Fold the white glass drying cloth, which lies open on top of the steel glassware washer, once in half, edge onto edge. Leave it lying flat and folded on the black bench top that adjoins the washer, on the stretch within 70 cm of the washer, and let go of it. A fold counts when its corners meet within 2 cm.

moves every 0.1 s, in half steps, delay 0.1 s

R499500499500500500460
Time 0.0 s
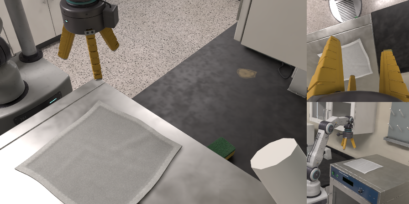C544 R468597384500600500566500575101e409546414

R494508489500490500460
R487520472500476500460
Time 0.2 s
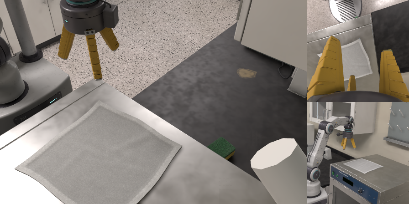C544 R468597384500600500565500576101e409546414

R482528463500468500500
R481532461500466500460
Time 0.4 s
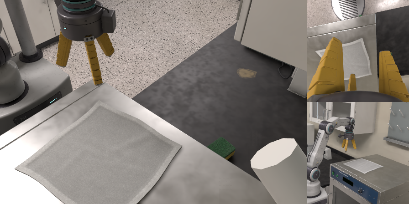C544 R466600380500600500556500583092e409546413

R481534459500466500460
R481536456500466500460
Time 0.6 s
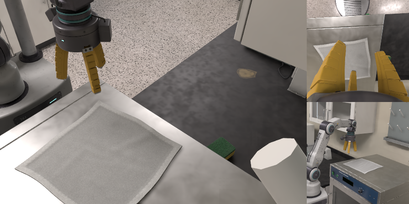C544 R464604376500600500545500589077e408546412

R479542454500466500462
R478550453500466500500
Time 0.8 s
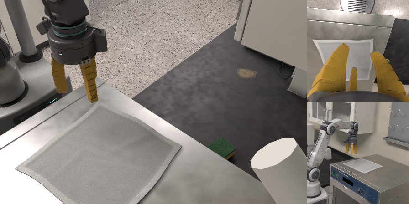C544 R462608371500600500533500595060e408546410

R478556450500468500500
R476562449500472500500
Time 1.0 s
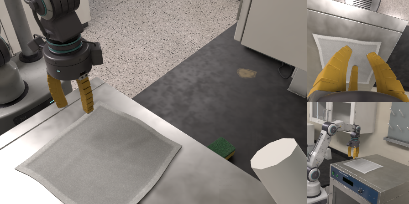C544 R460614366500600500520500598042e408547407

R478558456500482500500
R484548467499490499500
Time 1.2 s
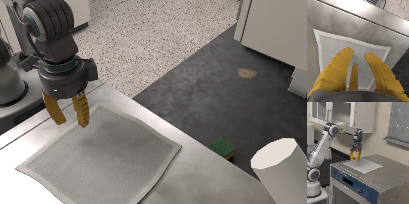C544 R457621361499600500511500599036e408548404

R490530481
hold
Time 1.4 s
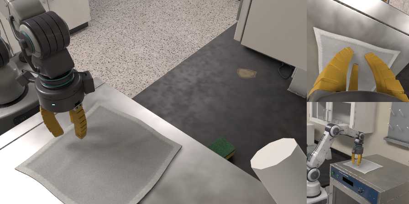C544 R456626358500600500508500600036e408549402

R500500497500500500500
hold
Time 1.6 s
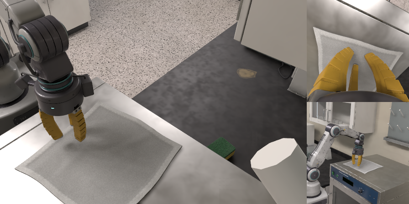C544 R455626357500600500508500600036e409549401

hold
R500508500
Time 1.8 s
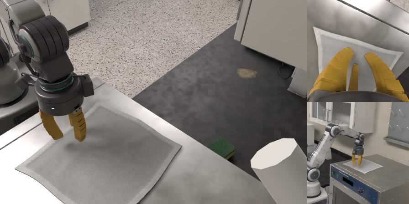C544 R455626357500600500508500600036e409549401

R500524500
R500530500
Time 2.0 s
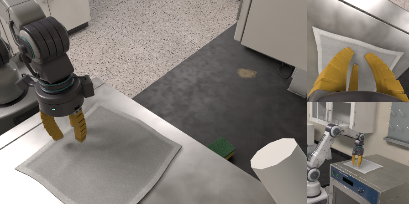C544 R456628357500600500508500600036e409549401

R501528499
R499522499
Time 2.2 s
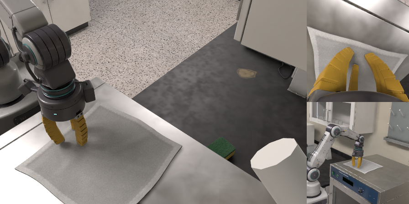C544 R456631357500600500508500600036e409550401

R499518499
R499514499500500500497
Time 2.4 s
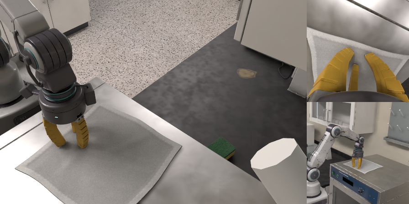C544 R456632357500600500508500600036e410550400

R499514499501500501506
hold
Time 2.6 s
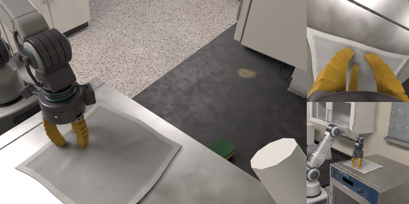C544 R456633357500600500508500600036e410550400

hold
hold
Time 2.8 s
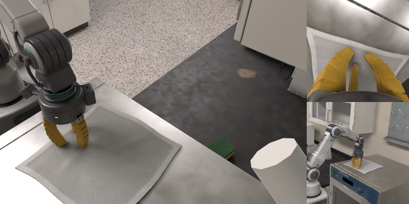C544 R456633357500600500508500600034e410550400

hold
R499512499500500500490
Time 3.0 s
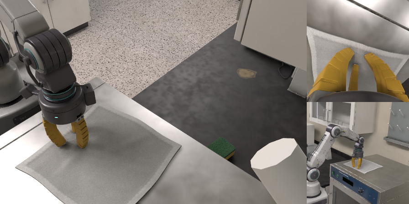C544 R456633357500600500508500600034e410550400

R499510499500500500490
R500506500501500501490
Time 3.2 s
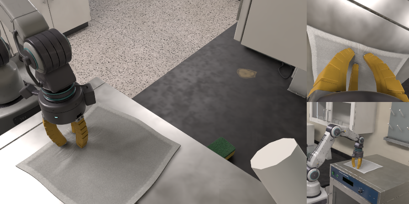C544 R456633357501600499508501600027e410550400

R500504500501500501490
R499504499500500500490
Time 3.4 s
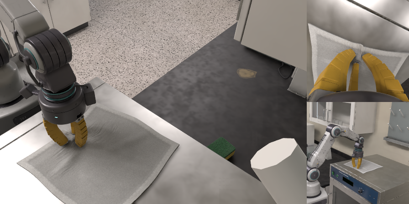C544 R456633357500600500508500600021e410550400

R499504499500500500490
R499504499500500500492
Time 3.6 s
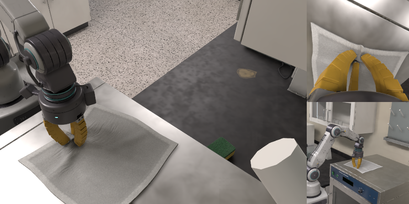C544 R456633357500600500508500600014e410550400

R499504499501500501494
R499504499501500501495
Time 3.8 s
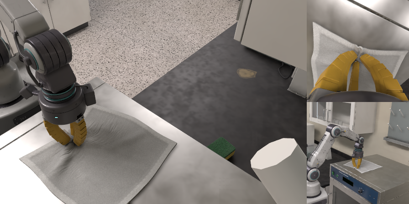C544 R456633357500600500508500600009e410550400

hold
hold
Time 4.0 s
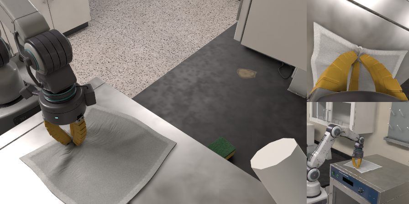C544 R456633357500600500508500600008e410550400

hold
R489496506
R479490514
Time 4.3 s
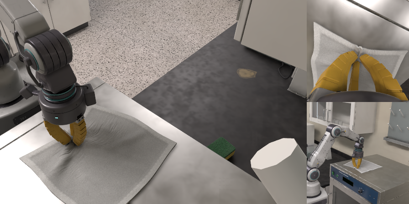C544 R456633357500600500508500600008e410550400

R475492515500500500490
R478492513
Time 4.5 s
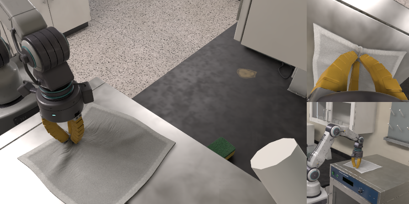C544 R454632359500600500508500600007e408549402

R490476505
R504456496
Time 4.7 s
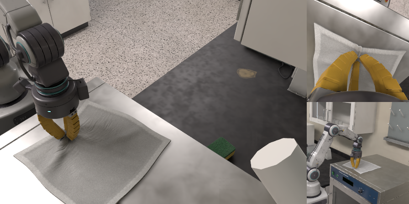C544 R451631360500600500508500600007e406548403

R515450486
R522454482
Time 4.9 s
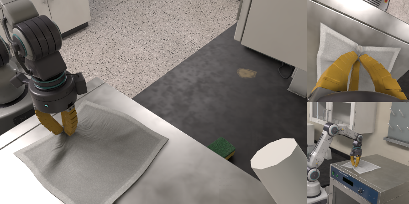C544 R452626360500600500508500600005e406547404

R527460476
R531466474
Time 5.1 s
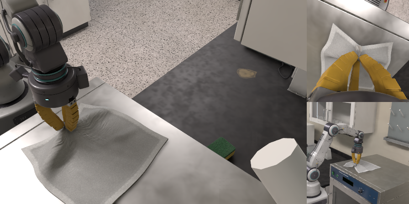C544 R454621358500600500508500600004e407548403

R535474473
R535482473
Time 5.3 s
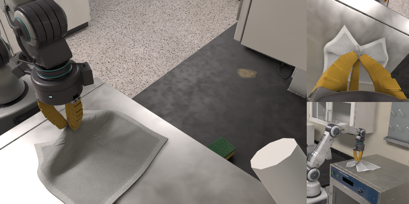C544 R457617356500600500508500600004e409550401

R537492471
R537500471
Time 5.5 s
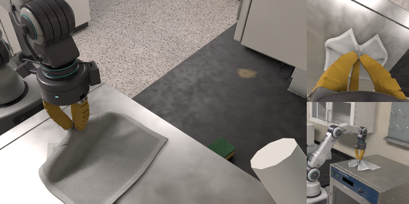C544 R461615353499600500508500600004e413553397

R534508471
R531516474
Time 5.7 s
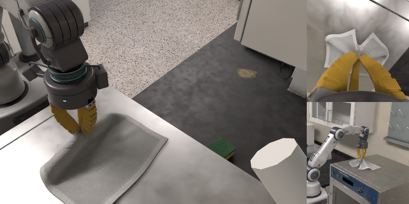C544 R466615350499600501508500600004e417557394

R529522477
R523528480
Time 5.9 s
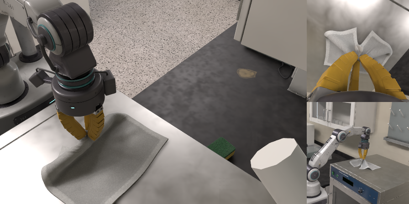C544 R469616347499600500508500600004e421561391

R516532485
R511532488
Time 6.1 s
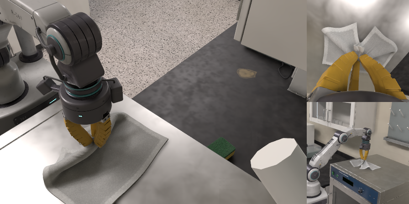C544 R472619345499600501508499600004e424564389

R505520494499500499500
hold
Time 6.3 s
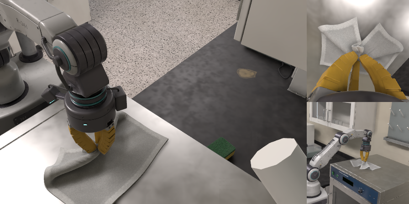C544 R474623343499600501508500600004e425566388

hold
hold
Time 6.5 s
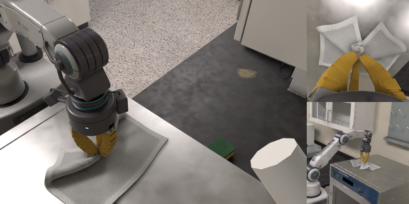C544 R474624343500600500508500600004e425566388

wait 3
R497500497
hold
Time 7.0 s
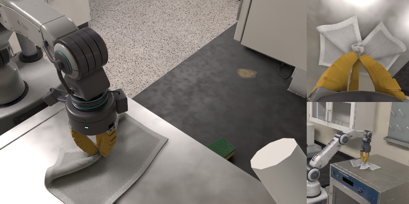C544 R474624343500600500508500600004e425566388

hold
hold
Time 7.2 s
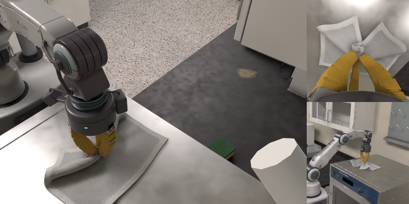C544 R474624343500600500508500600004e425566388

R499508499
R500516497
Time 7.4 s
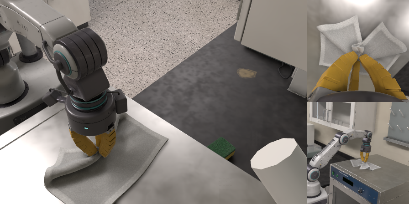C544 R474624343500600500508500600004e425566388

R500520497
R501520499500500500540
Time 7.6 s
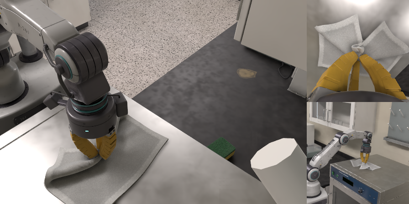C544 R474626343500600500508500600004e425566387

R501512499
hold
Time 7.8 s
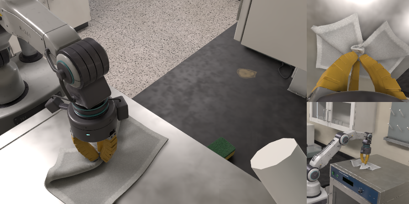C544 R474628343500600500507500600004e425567387

R499500499
hold
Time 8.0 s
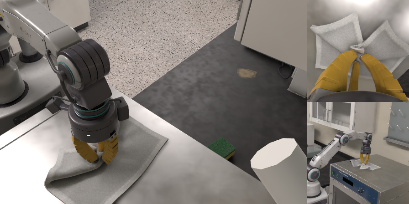C544 R474628343500600500507500600017e425567387

hold
hold
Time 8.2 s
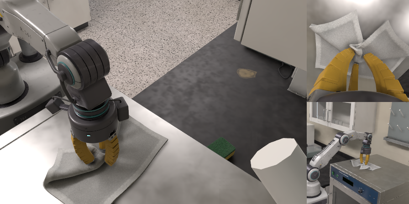C544 R474628343500600500507500600033e425567387

hold
hold
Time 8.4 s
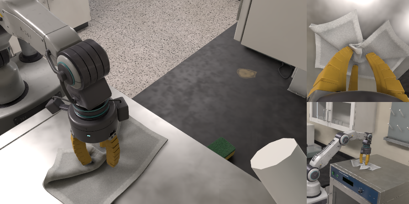C544 R474628343500600500508500600041e425567387

hold
R499478499
R497458500500498500496
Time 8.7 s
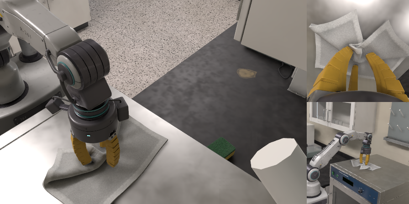C544 R474628343500600500508500600041e425567387

R490456502500488500500
R482464502500476500500
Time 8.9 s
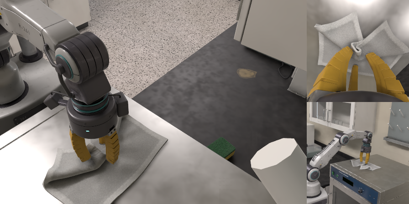C544 R474624343500600500507500600041e425567387

R476476503500470500500
R473486506500466500500
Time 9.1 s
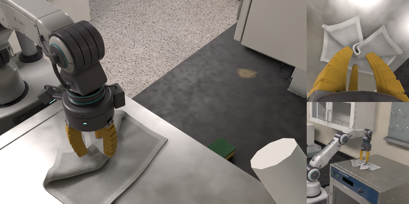C544 R473620343500600500498500600041e424565388

R475494507500466500497
R475496504500466500496
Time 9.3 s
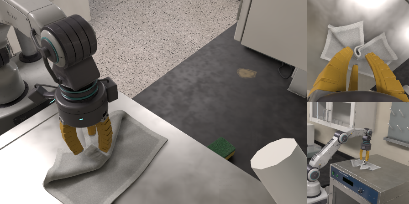C544 R470618343500600500485500599039e421563389

R473498506501466501500
R473500506500466500497
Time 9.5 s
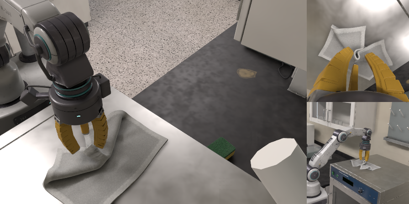C544 R467618344500600500472500596037e419560390

R472502504500466500500
R471506506500466500497
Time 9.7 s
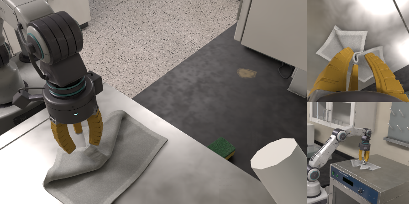C544 R464618345500600500460500592035e417558392

R469510507500466500500
R466510507500468500500
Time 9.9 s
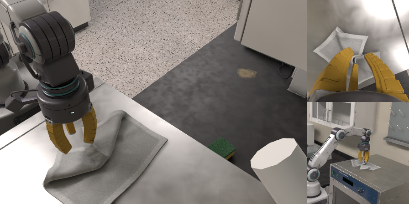C544 R461619346500600500448500585034e415556393

R465516506500474500500
R468520506500480500500
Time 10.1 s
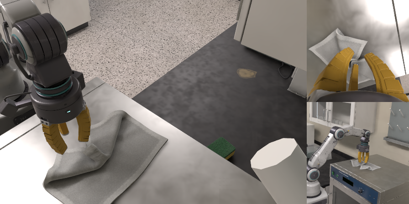C544 R458620346500600500438500578034e412554395

R480514504500488500500
R492504500
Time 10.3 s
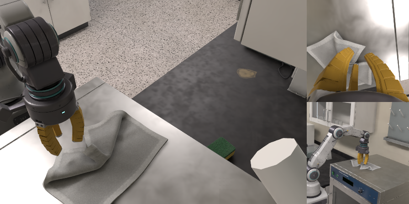C544 R454622347500600500432500573034e409552396

hold
hold
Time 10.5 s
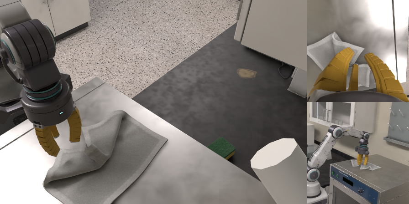C544 R453623347500600500430501572034e409552396

R496520499
R491540498
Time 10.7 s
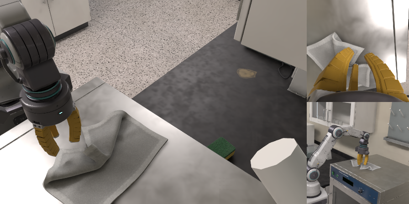C544 R453623347500600500430500572034e409552396

R493542496
R497534497
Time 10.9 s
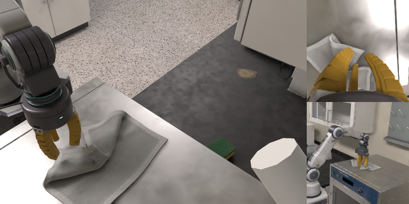C544 R452627347500600500430500572034e409552396

R499526499
R499516499
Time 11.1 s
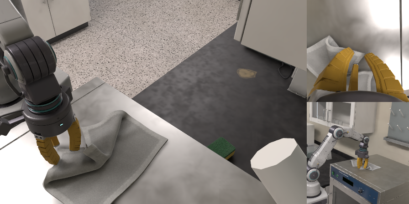C544 R452631347500600500430500572034e409552395

R500508500501500501497
hold
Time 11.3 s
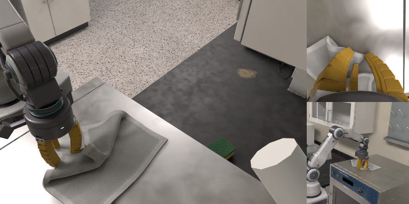C544 R452632347500600500430501572034e409552395

hold
hold
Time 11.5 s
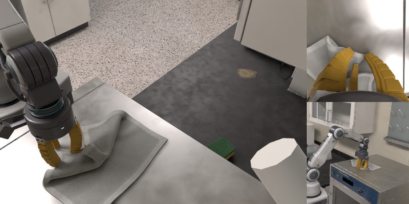C544 R452632347500600500430500572034e410553394

R499506499500500500490
R499506499500500500490
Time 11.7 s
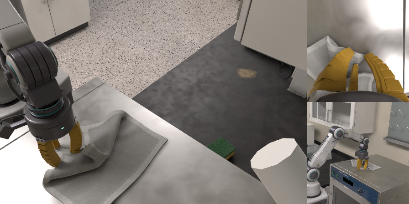C544 R452632347500600500430500572033e410553394

R499506499501500501490
R500504500501500501490
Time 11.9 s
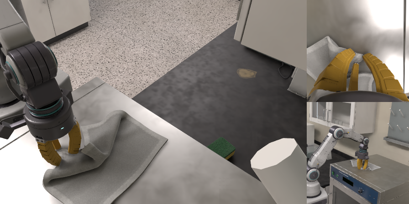C544 R452633347500600500430501572025e409553395

R500504500500500500490
R499504501500500500491
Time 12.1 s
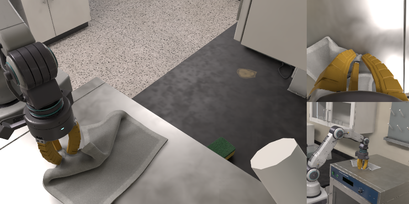C544 R452633347500600500430500572017e410553394

R497504500501500501493
R499502499501500501495
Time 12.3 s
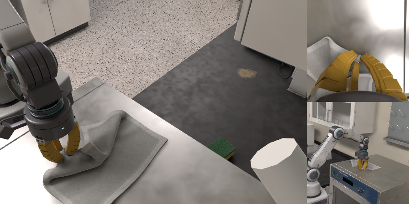C544 R452633347500600500430500572010e410553395

hold
hold
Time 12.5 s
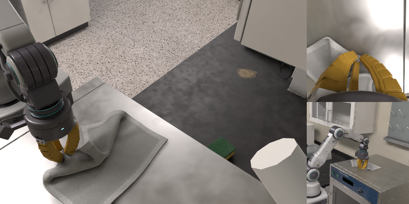C544 R452633347500600500430500572007e410553394

hold
hold
R500502500500500500490
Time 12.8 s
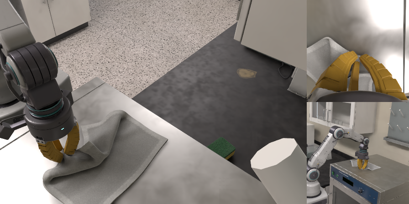C544 R452633347500600500430500572007e410553394

R501492496
R504472490
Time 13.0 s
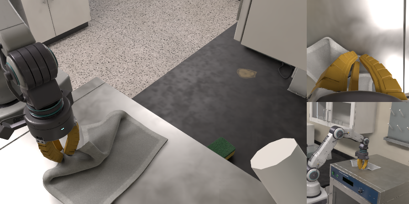C544 R452633347500600500430500572006e410553394

R509456481
R514452472
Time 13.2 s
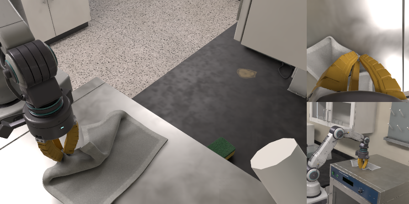C544 R452630346500600500430500572004e410553394

R519456461
R526462450
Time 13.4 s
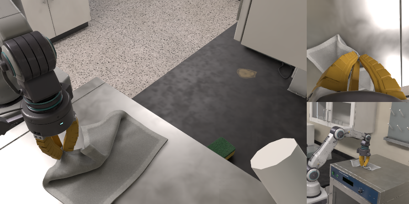C544 R454625343500600500430500572004e411554393

R528470448
R526482450
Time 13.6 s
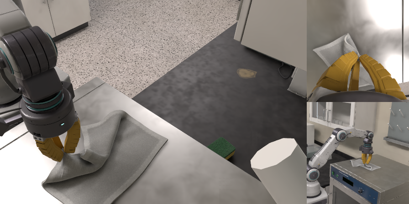C544 R457620338500600500430500572004e414558388

R520492459
R514498472
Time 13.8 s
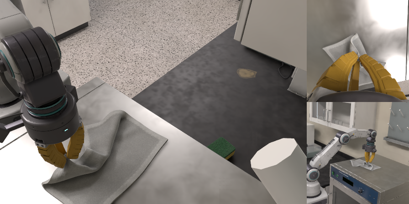C544 R460618333500600500430500572004e417564383

R508500483500500500540
R502500491500500500540
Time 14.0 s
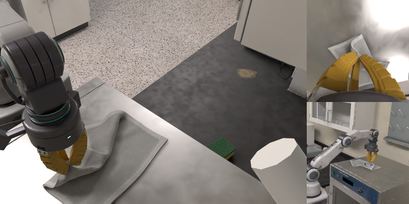C544 R461618329500600500430500572004e420569379

R499500499500500500540
R499500501499500499540
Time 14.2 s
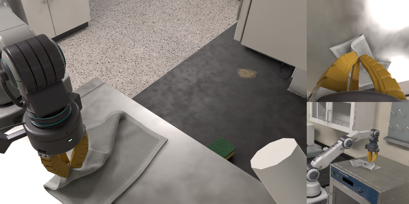C544 R462618328500600500430499572004e421571378

R500498500499500499533
R500498500500500500500
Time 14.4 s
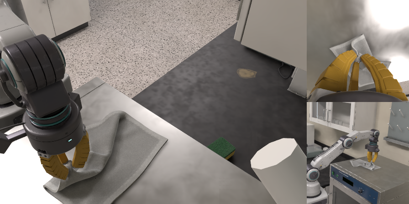C544 R462618328500600500430500572018e421571378

hold
hold
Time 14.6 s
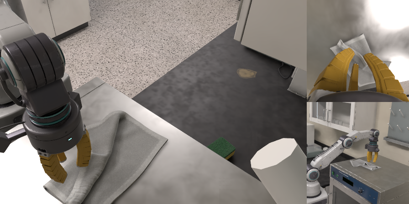C544 R462617328500600500430500572034e421571378

hold
hold
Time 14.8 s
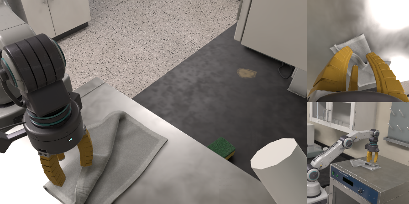C544 R462618328500600500430500572043e421571378

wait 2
R500496521500492500496
R500494545500484500500
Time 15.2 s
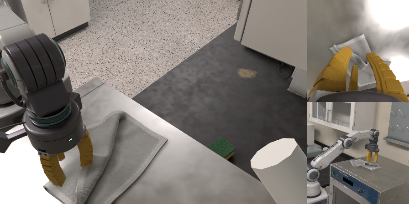C544 R462618328500600500430500572043e421571378

R499494567500480500500
R498500577500476500500
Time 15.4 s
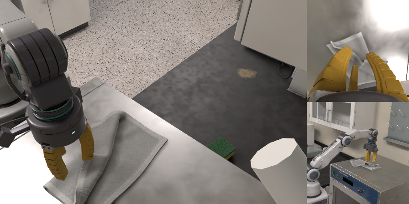C544 R462617333500600500426500568043e419566383

R500506584500474500500
R499510585500474500491
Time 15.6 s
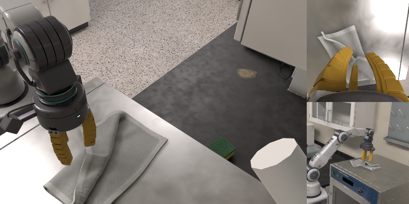C544 R462617342500600500420500561041e416559390

R499514579500480500500
R499518569500486500500
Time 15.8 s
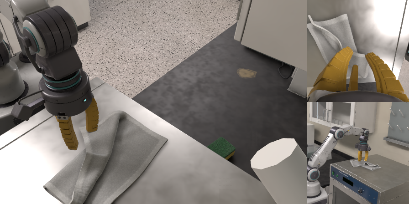C544 R462618351500600500415500552037e414554397

R500520551501490501500
R499518534501494501500
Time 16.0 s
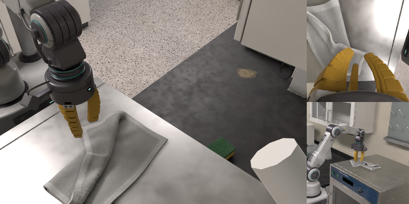C544 R462620359500600500412501547034e412550402

R498512517
R499504504
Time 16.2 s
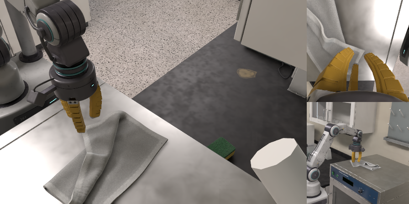C544 R462622363500600500411500545034e411549404

hold
hold
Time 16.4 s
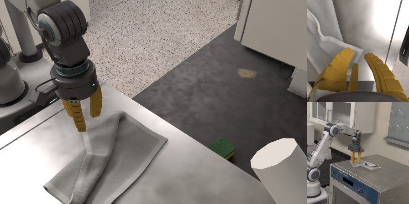C544 R462623364500600500411500545034e411549404

R500520500500490500500
R500540500500480500500
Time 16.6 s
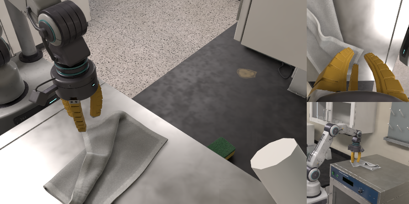C544 R462623364500600500410500544034e411549404

R501542499500484500500
R500534500500492500500
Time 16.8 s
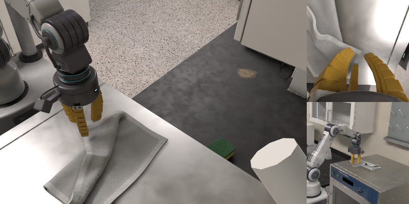C544 R462628364500600500407500537034e412550404

R500524500500496500500
R499514499
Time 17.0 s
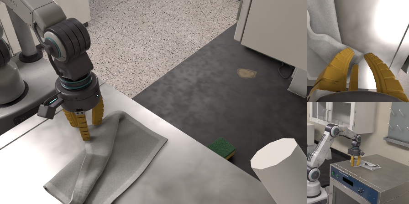C544 R463632365500600500406500535034e413550403

R499508499
hold
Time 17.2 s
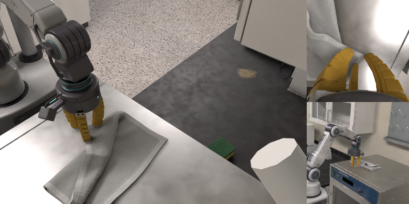C544 R463632364500600500406500534033e413550403

hold
R499506499500500500490
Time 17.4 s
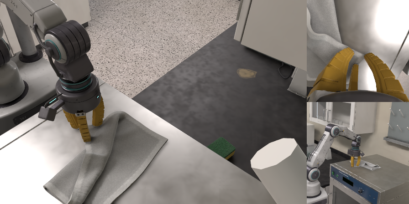C544 R463632364500600500406500534033e413550403

R499506499501500501490
R499506499501500501490
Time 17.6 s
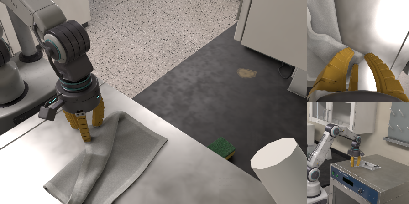C544 R463632364500600500406501534033e413550403

hold
R497506500500500500490
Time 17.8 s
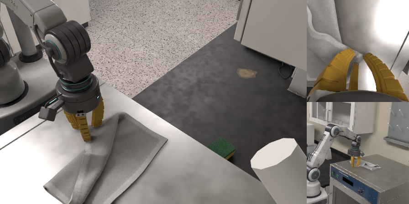C544 R463633364500600500406500534026e413551403

R497504500501500501490
R499504499501500501490
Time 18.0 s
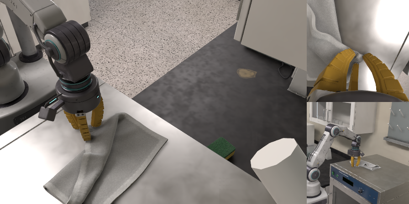C544 R463633365500600500406501534025e413550403

R499504499500500500490
R499504499500500500490
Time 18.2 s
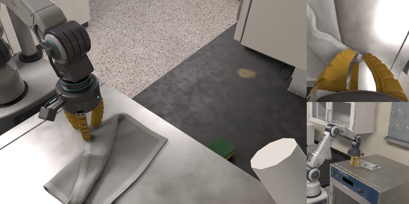C544 R463633364500600500406500534022e413551403

R499504499501500501491
R499504499501502501491
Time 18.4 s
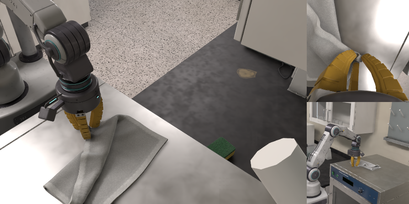C544 R463633365500600500406500534015e413550403

R499504499500502500493
R499502499500500500495
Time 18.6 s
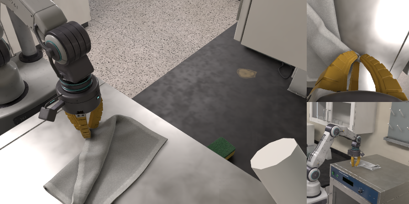C544 R463633364500600500406500535008e413551403

hold
hold
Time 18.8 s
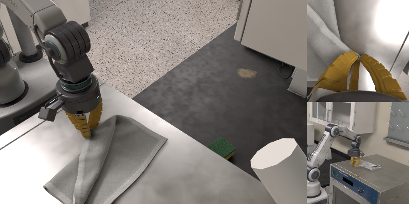C544 R463633365500600500406500534006e413550403

hold
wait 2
R507482498
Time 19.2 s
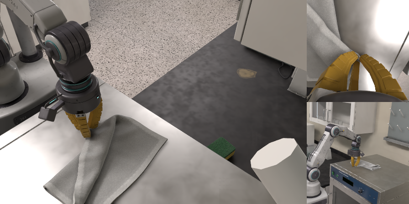C544 R463633365500600500406500534006e413551403

R518462495
R532454491500500500490
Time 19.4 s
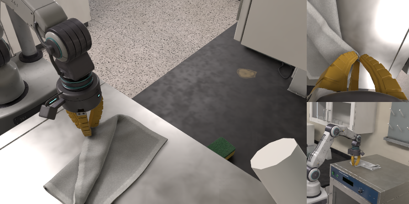C544 R464630364500600500406500534006e413551403

R546456488
R560462484
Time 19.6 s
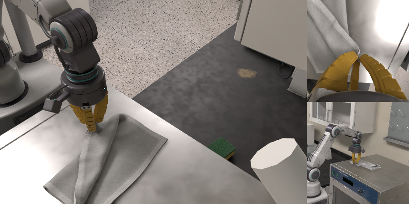C544 R468625363500600500406500534006e415552403

R569470484
R571482483
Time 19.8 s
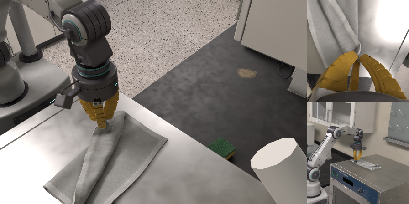C544 R475621362500600500406500534005e419555401

R571492481
R568502481498500496500
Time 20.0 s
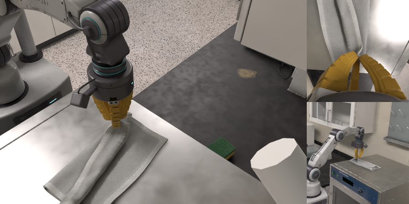C544 R483619360500600500406500534005e426561398

R566512484494500492500
R556516486492500488500
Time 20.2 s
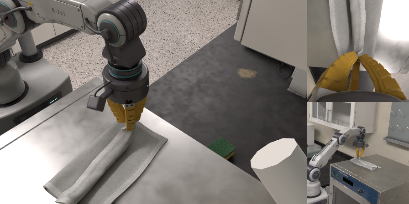C544 R491620358501600499406502534005e433569394

R545518489491500486540
R525512493494500489540
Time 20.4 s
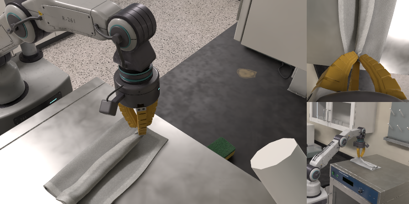C544 R497622357506600496406507534005e437575393

R507504495498500496540
R500498497499500499533
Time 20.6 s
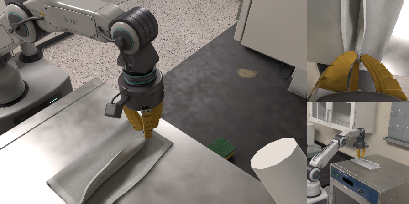C544 R499623357509599494406510534014e438574394

hold
R497498500500500500500
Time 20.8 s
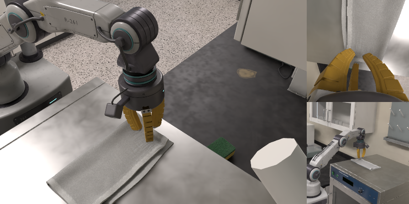C544 R499623356509599494406511534030e438575394

hold
hold
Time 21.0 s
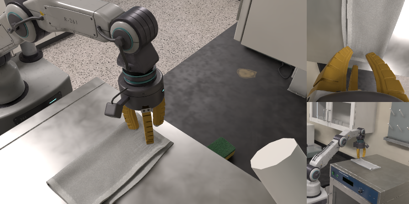C544 R499623357509599494406510534042e438574394

hold
hold
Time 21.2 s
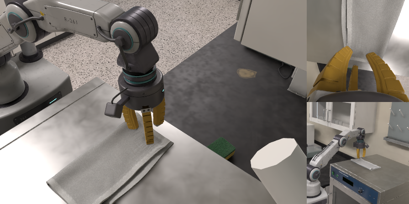C544 R499623357509599494406510534044e438575394

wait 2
R496496502503514500496
R495490506503530500500
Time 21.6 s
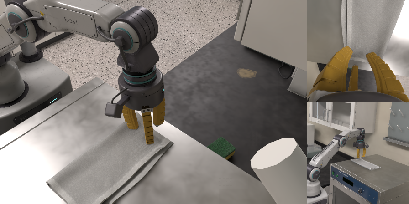C544 R499623357509599494406510534044e438575394

R493490510504534498500
R492492509504534501500
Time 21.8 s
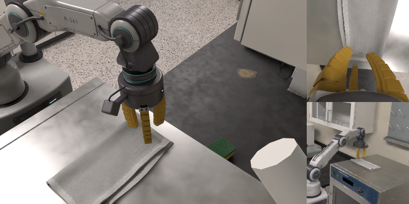C544 R499622357509599495411510544044e438574394

R492494509506534503500
R492496509504534501500
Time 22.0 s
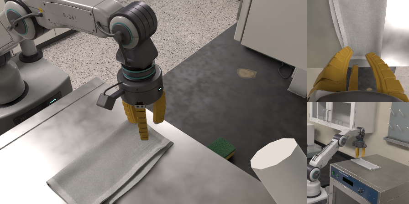C544 R498621358508600495417509556041e437574395

R492496509504534501500
R492498509504534501500
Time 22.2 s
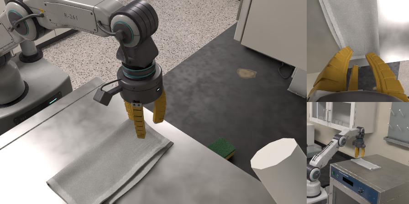C544 R498621359507600496425508566041e437573395

R495504509504534504500
R493504510504534504500
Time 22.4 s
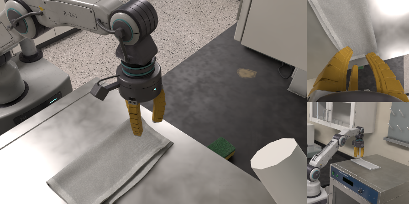C544 R497621360505600497435506576041e437573395

R492506509504532504500
R493504507504530504500
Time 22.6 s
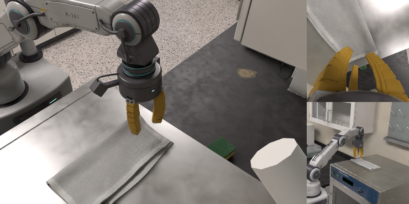C544 R496621362503600498445504584041e438574395

R495502503503520503500
R497500500501506501500
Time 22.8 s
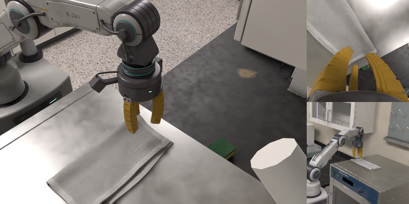C544 R496622363502600499456502590041e438574395

hold
hold
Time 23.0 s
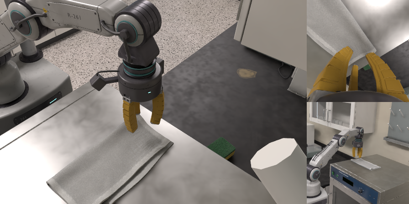C544 R496622363501600499458501591041e438574395

R508520494500508500500
R516540488499516499500
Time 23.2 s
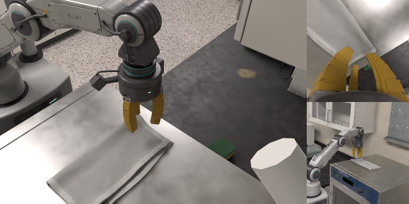C544 R496622363501600499458501591041e439575395

R515544489500512500500
R505536494500506500500
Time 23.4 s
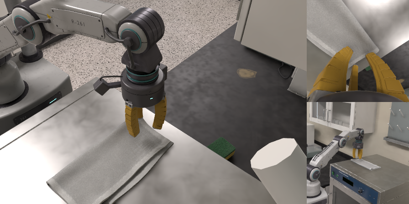C544 R498626362501600499464501593041e440577395

R501526499501504501500
R499514499
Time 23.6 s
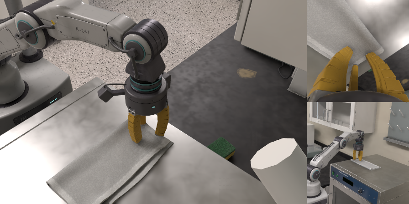C544 R499631361501600500466501594041e441579394

R499508499
hold
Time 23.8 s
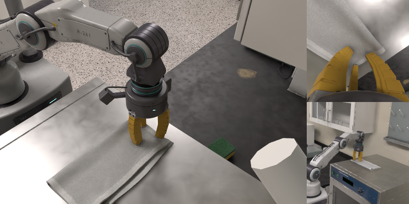C544 R499632361500600500467500594041e441579394

hold
R499508499501498501490
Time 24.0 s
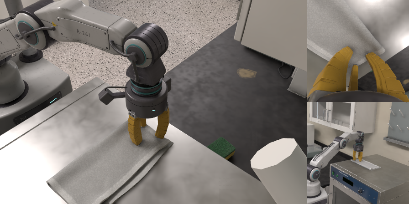C544 R499632361500600500467500594041e441579394

R499508499501498501490
R499506499500500500490
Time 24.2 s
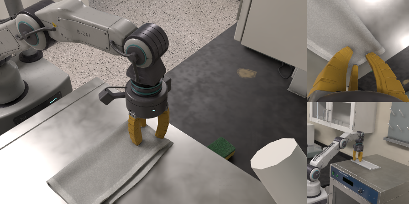C544 R499632361500600500466500594041e441580394

hold
R499506499501500501490
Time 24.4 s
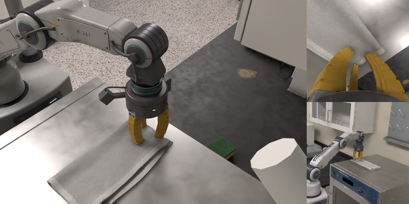C544 R499632361500600500467501594035e441579394

R499506499501500501490
R499506499500500500490
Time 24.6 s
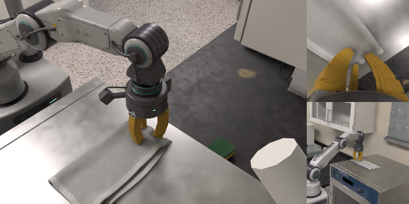C544 R499632361500600500467500594033e441580394

R499506499500500500490
hold
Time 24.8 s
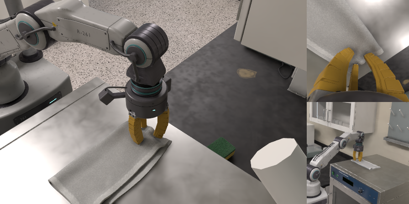C544 R499632361500600500467500594031e441579394

R499506499501500501490
R499506499501500501490
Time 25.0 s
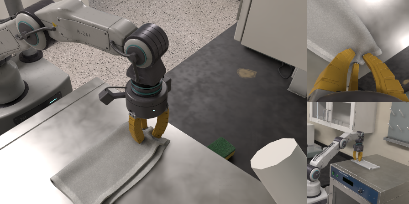C544 R499632361500600500467500594026e441579394

R499506499500500500490
R499506499500500500490
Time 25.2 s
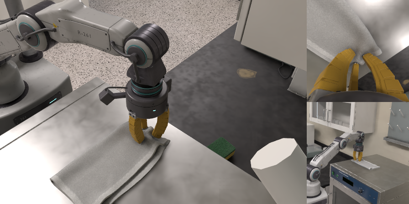C544 R499632361500600500467500594025e442580394

R499506499500500500490
R499504499500500500491
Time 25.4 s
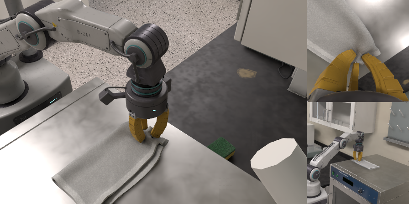C544 R499632361500600500467500594018e441579394

R499504499501500501491
R499506499501500501491
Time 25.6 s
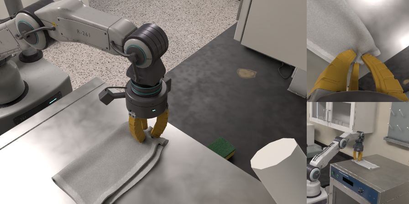C544 R499632361500600500467500594018e441579394

hold
R497504497500498500492
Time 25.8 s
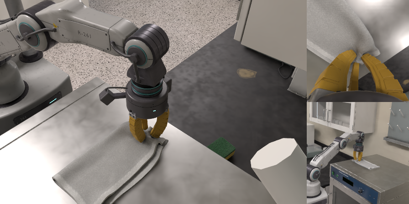C544 R499632361500600500467500594014e442580394

R497504497500498500493
R499504499500500500494
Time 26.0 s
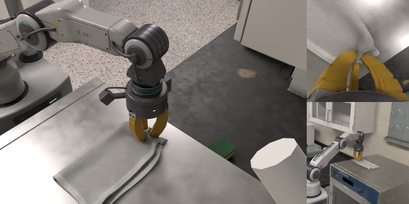C544 R499632361500600500466500594012e442580394

R499504499500500500495
R499504499500500500495
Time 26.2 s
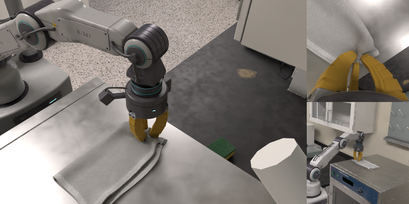C544 R499632361500600500467500594011e441579394

hold
hold
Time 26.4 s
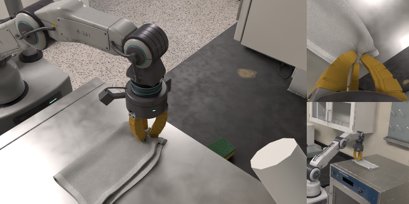C544 R499632361500600500467500594010e441579394

R506498511500498500500
R514492523499494499500
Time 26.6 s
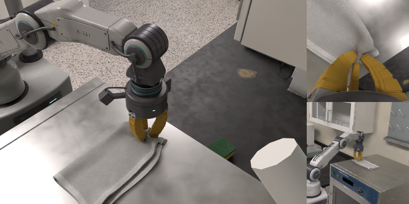C544 R499632361500600500467500594010e441579394

R519492536499490499500
R521494546500486497500
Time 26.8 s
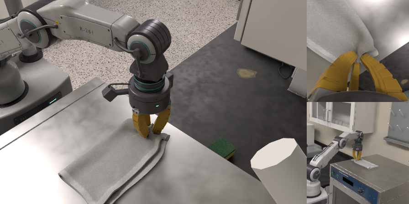C544 R501631365501600499464501593009e442579395

R526496555500482497500
R530496565500480497500
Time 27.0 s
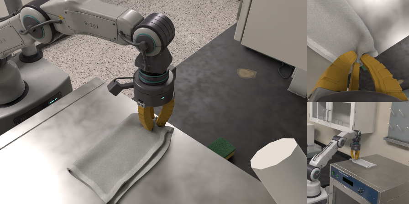C544 R504631370502600499459502591009e443578398

R532504572499476499500
R532512578499474499500
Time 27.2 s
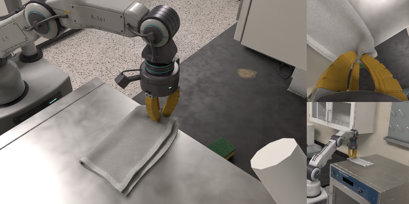C544 R507631378503600499451502587009e444577402

R532526578500478500500
R531540573500484500500
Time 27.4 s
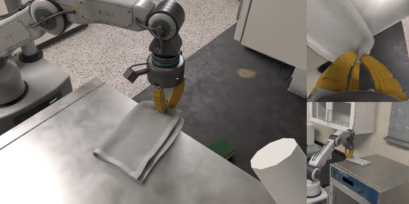C544 R511632387503600499443503582009e446577407

R526558564501490501500
R520568556500494503500
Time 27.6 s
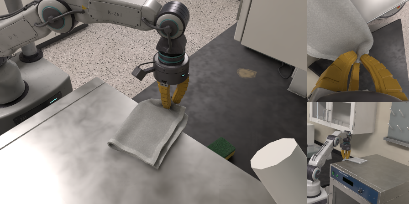C544 R515638395503600499439502579009e448579411

R518574551
R518572549501498501500
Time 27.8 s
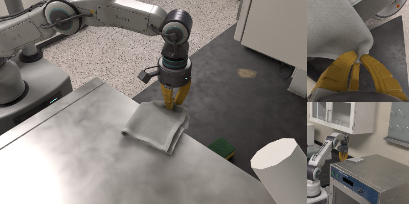C544 R517646401501600500437501578009e450581414

R518570551
R520570556500500500500
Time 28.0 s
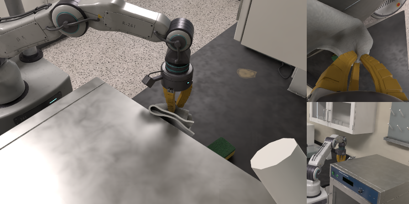C544 R519654406500600500437500578009e453585417

R522566560
R525560562
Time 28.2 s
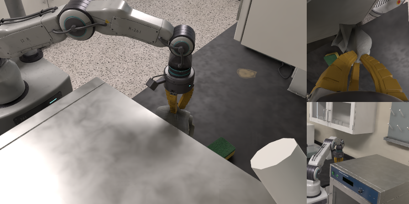C544 R521662413500600500437500578009e455589420

R525560562500500497500
R525560562500500494500
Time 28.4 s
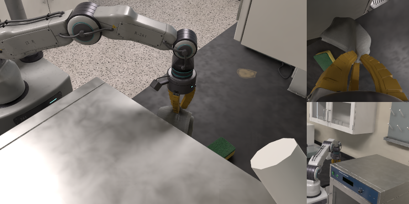C544 R524669420500600500437500578009e458595424

R523560564500500492500
R525558565501500487500
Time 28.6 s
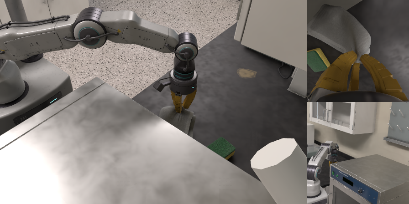C544 R527676427502600500437502578009e460600427

R528554568502500486500
R529546572502500486500
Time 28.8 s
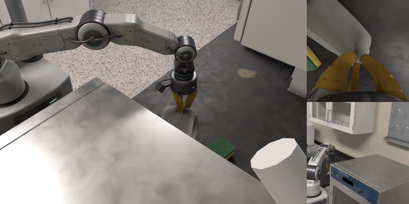C544 R530682435507600500438504578009e461604432

R531530579503500481500
R531516582503498479500
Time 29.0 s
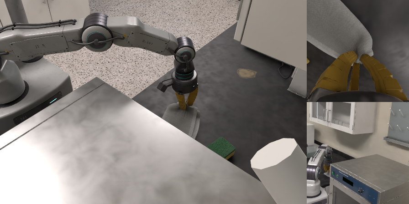C544 R534687443512599501438507578009e462609436

R528508576505498480500
R528504568506500481500
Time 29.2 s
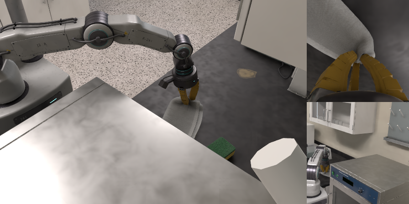C544 R537689452520598503438511578009e461610441

R526500561506500481500
R520502553506500484500
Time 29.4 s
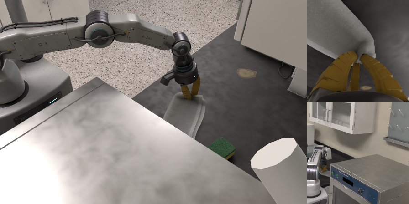C544 R540689460527596505439513578009e461611444

R515502543505500488500
R513500533504498490500
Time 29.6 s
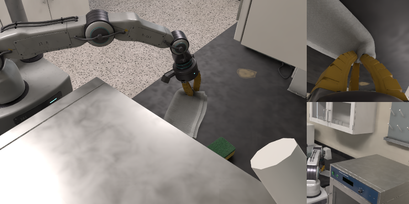C544 R542689465532595507440515579009e461612447

R507500517
R500498506503500497500
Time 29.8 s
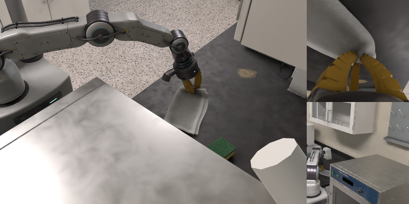C544 R544690468534594508440516578009e460613449

hold
R499498499
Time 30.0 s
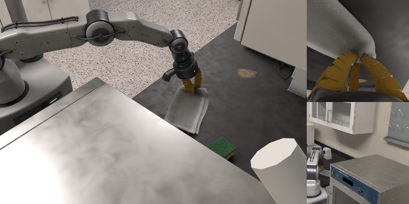C544 R544690469535593508440516579009e460613449

R497500497500500500500
R498500496500500500538
R500498497
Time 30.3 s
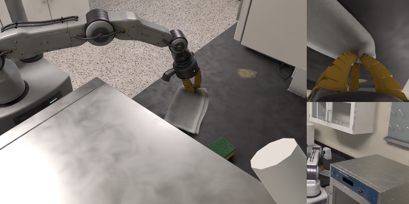C544 R544690469535593508440516579009e460612449

R499494499
R497476500
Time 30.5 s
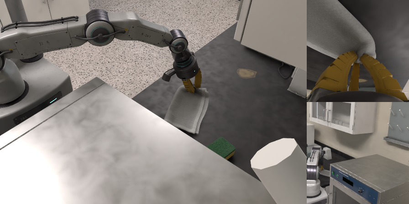C544 R544689469535593508440516579011e460612449

R493452499500500503500
R485430502500500506500
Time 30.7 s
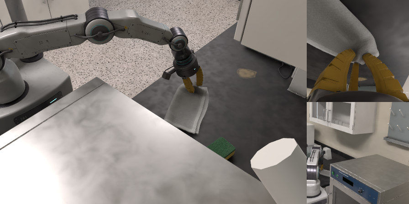C544 R544686469535593508440516579028e460611449

R473418506499500510500
R461420511498500514500
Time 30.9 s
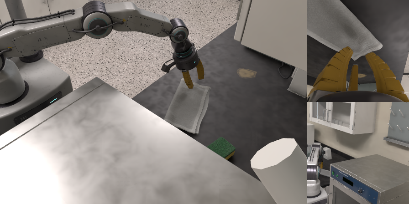C544 R542678470533594508440514579044e459606449

R453428514497500519500
R454444512497498519500
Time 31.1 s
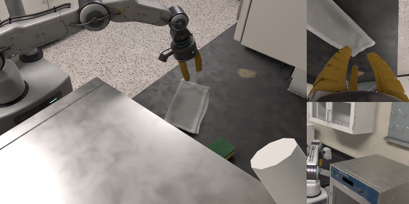C544 R537669471527596507439512579046e457600450

R459462509498500514500
R475480504498500509500
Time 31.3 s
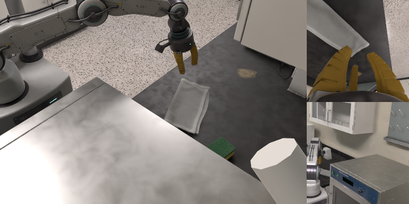C544 R533664473521598506438509578046e456597451

hold
R499500499
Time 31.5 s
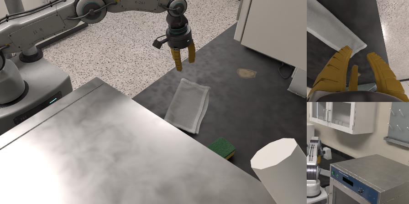C544 R530662473518598505438508578046e455595452

hold
hold
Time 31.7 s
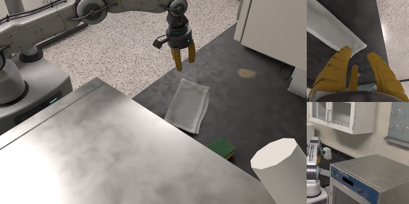C544 R531662473518598505438508578046e456595452

hold
hold
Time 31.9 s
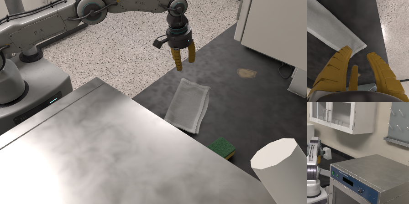C544 R531662473518598505438508578046e456596452

hold
hold
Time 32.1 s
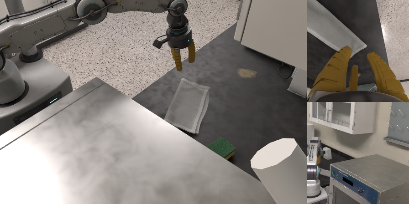C544 R531662473518598505438508578046e456596452

hold
hold
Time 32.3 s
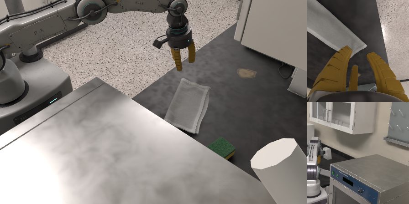C544 R531662473518598505438508578046e456596452

hold
hold
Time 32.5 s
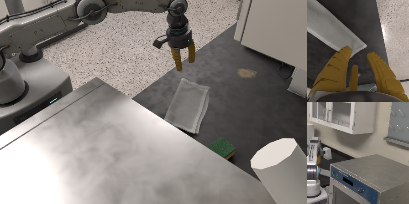C544 R531662473518598505438508578046e456596452

done
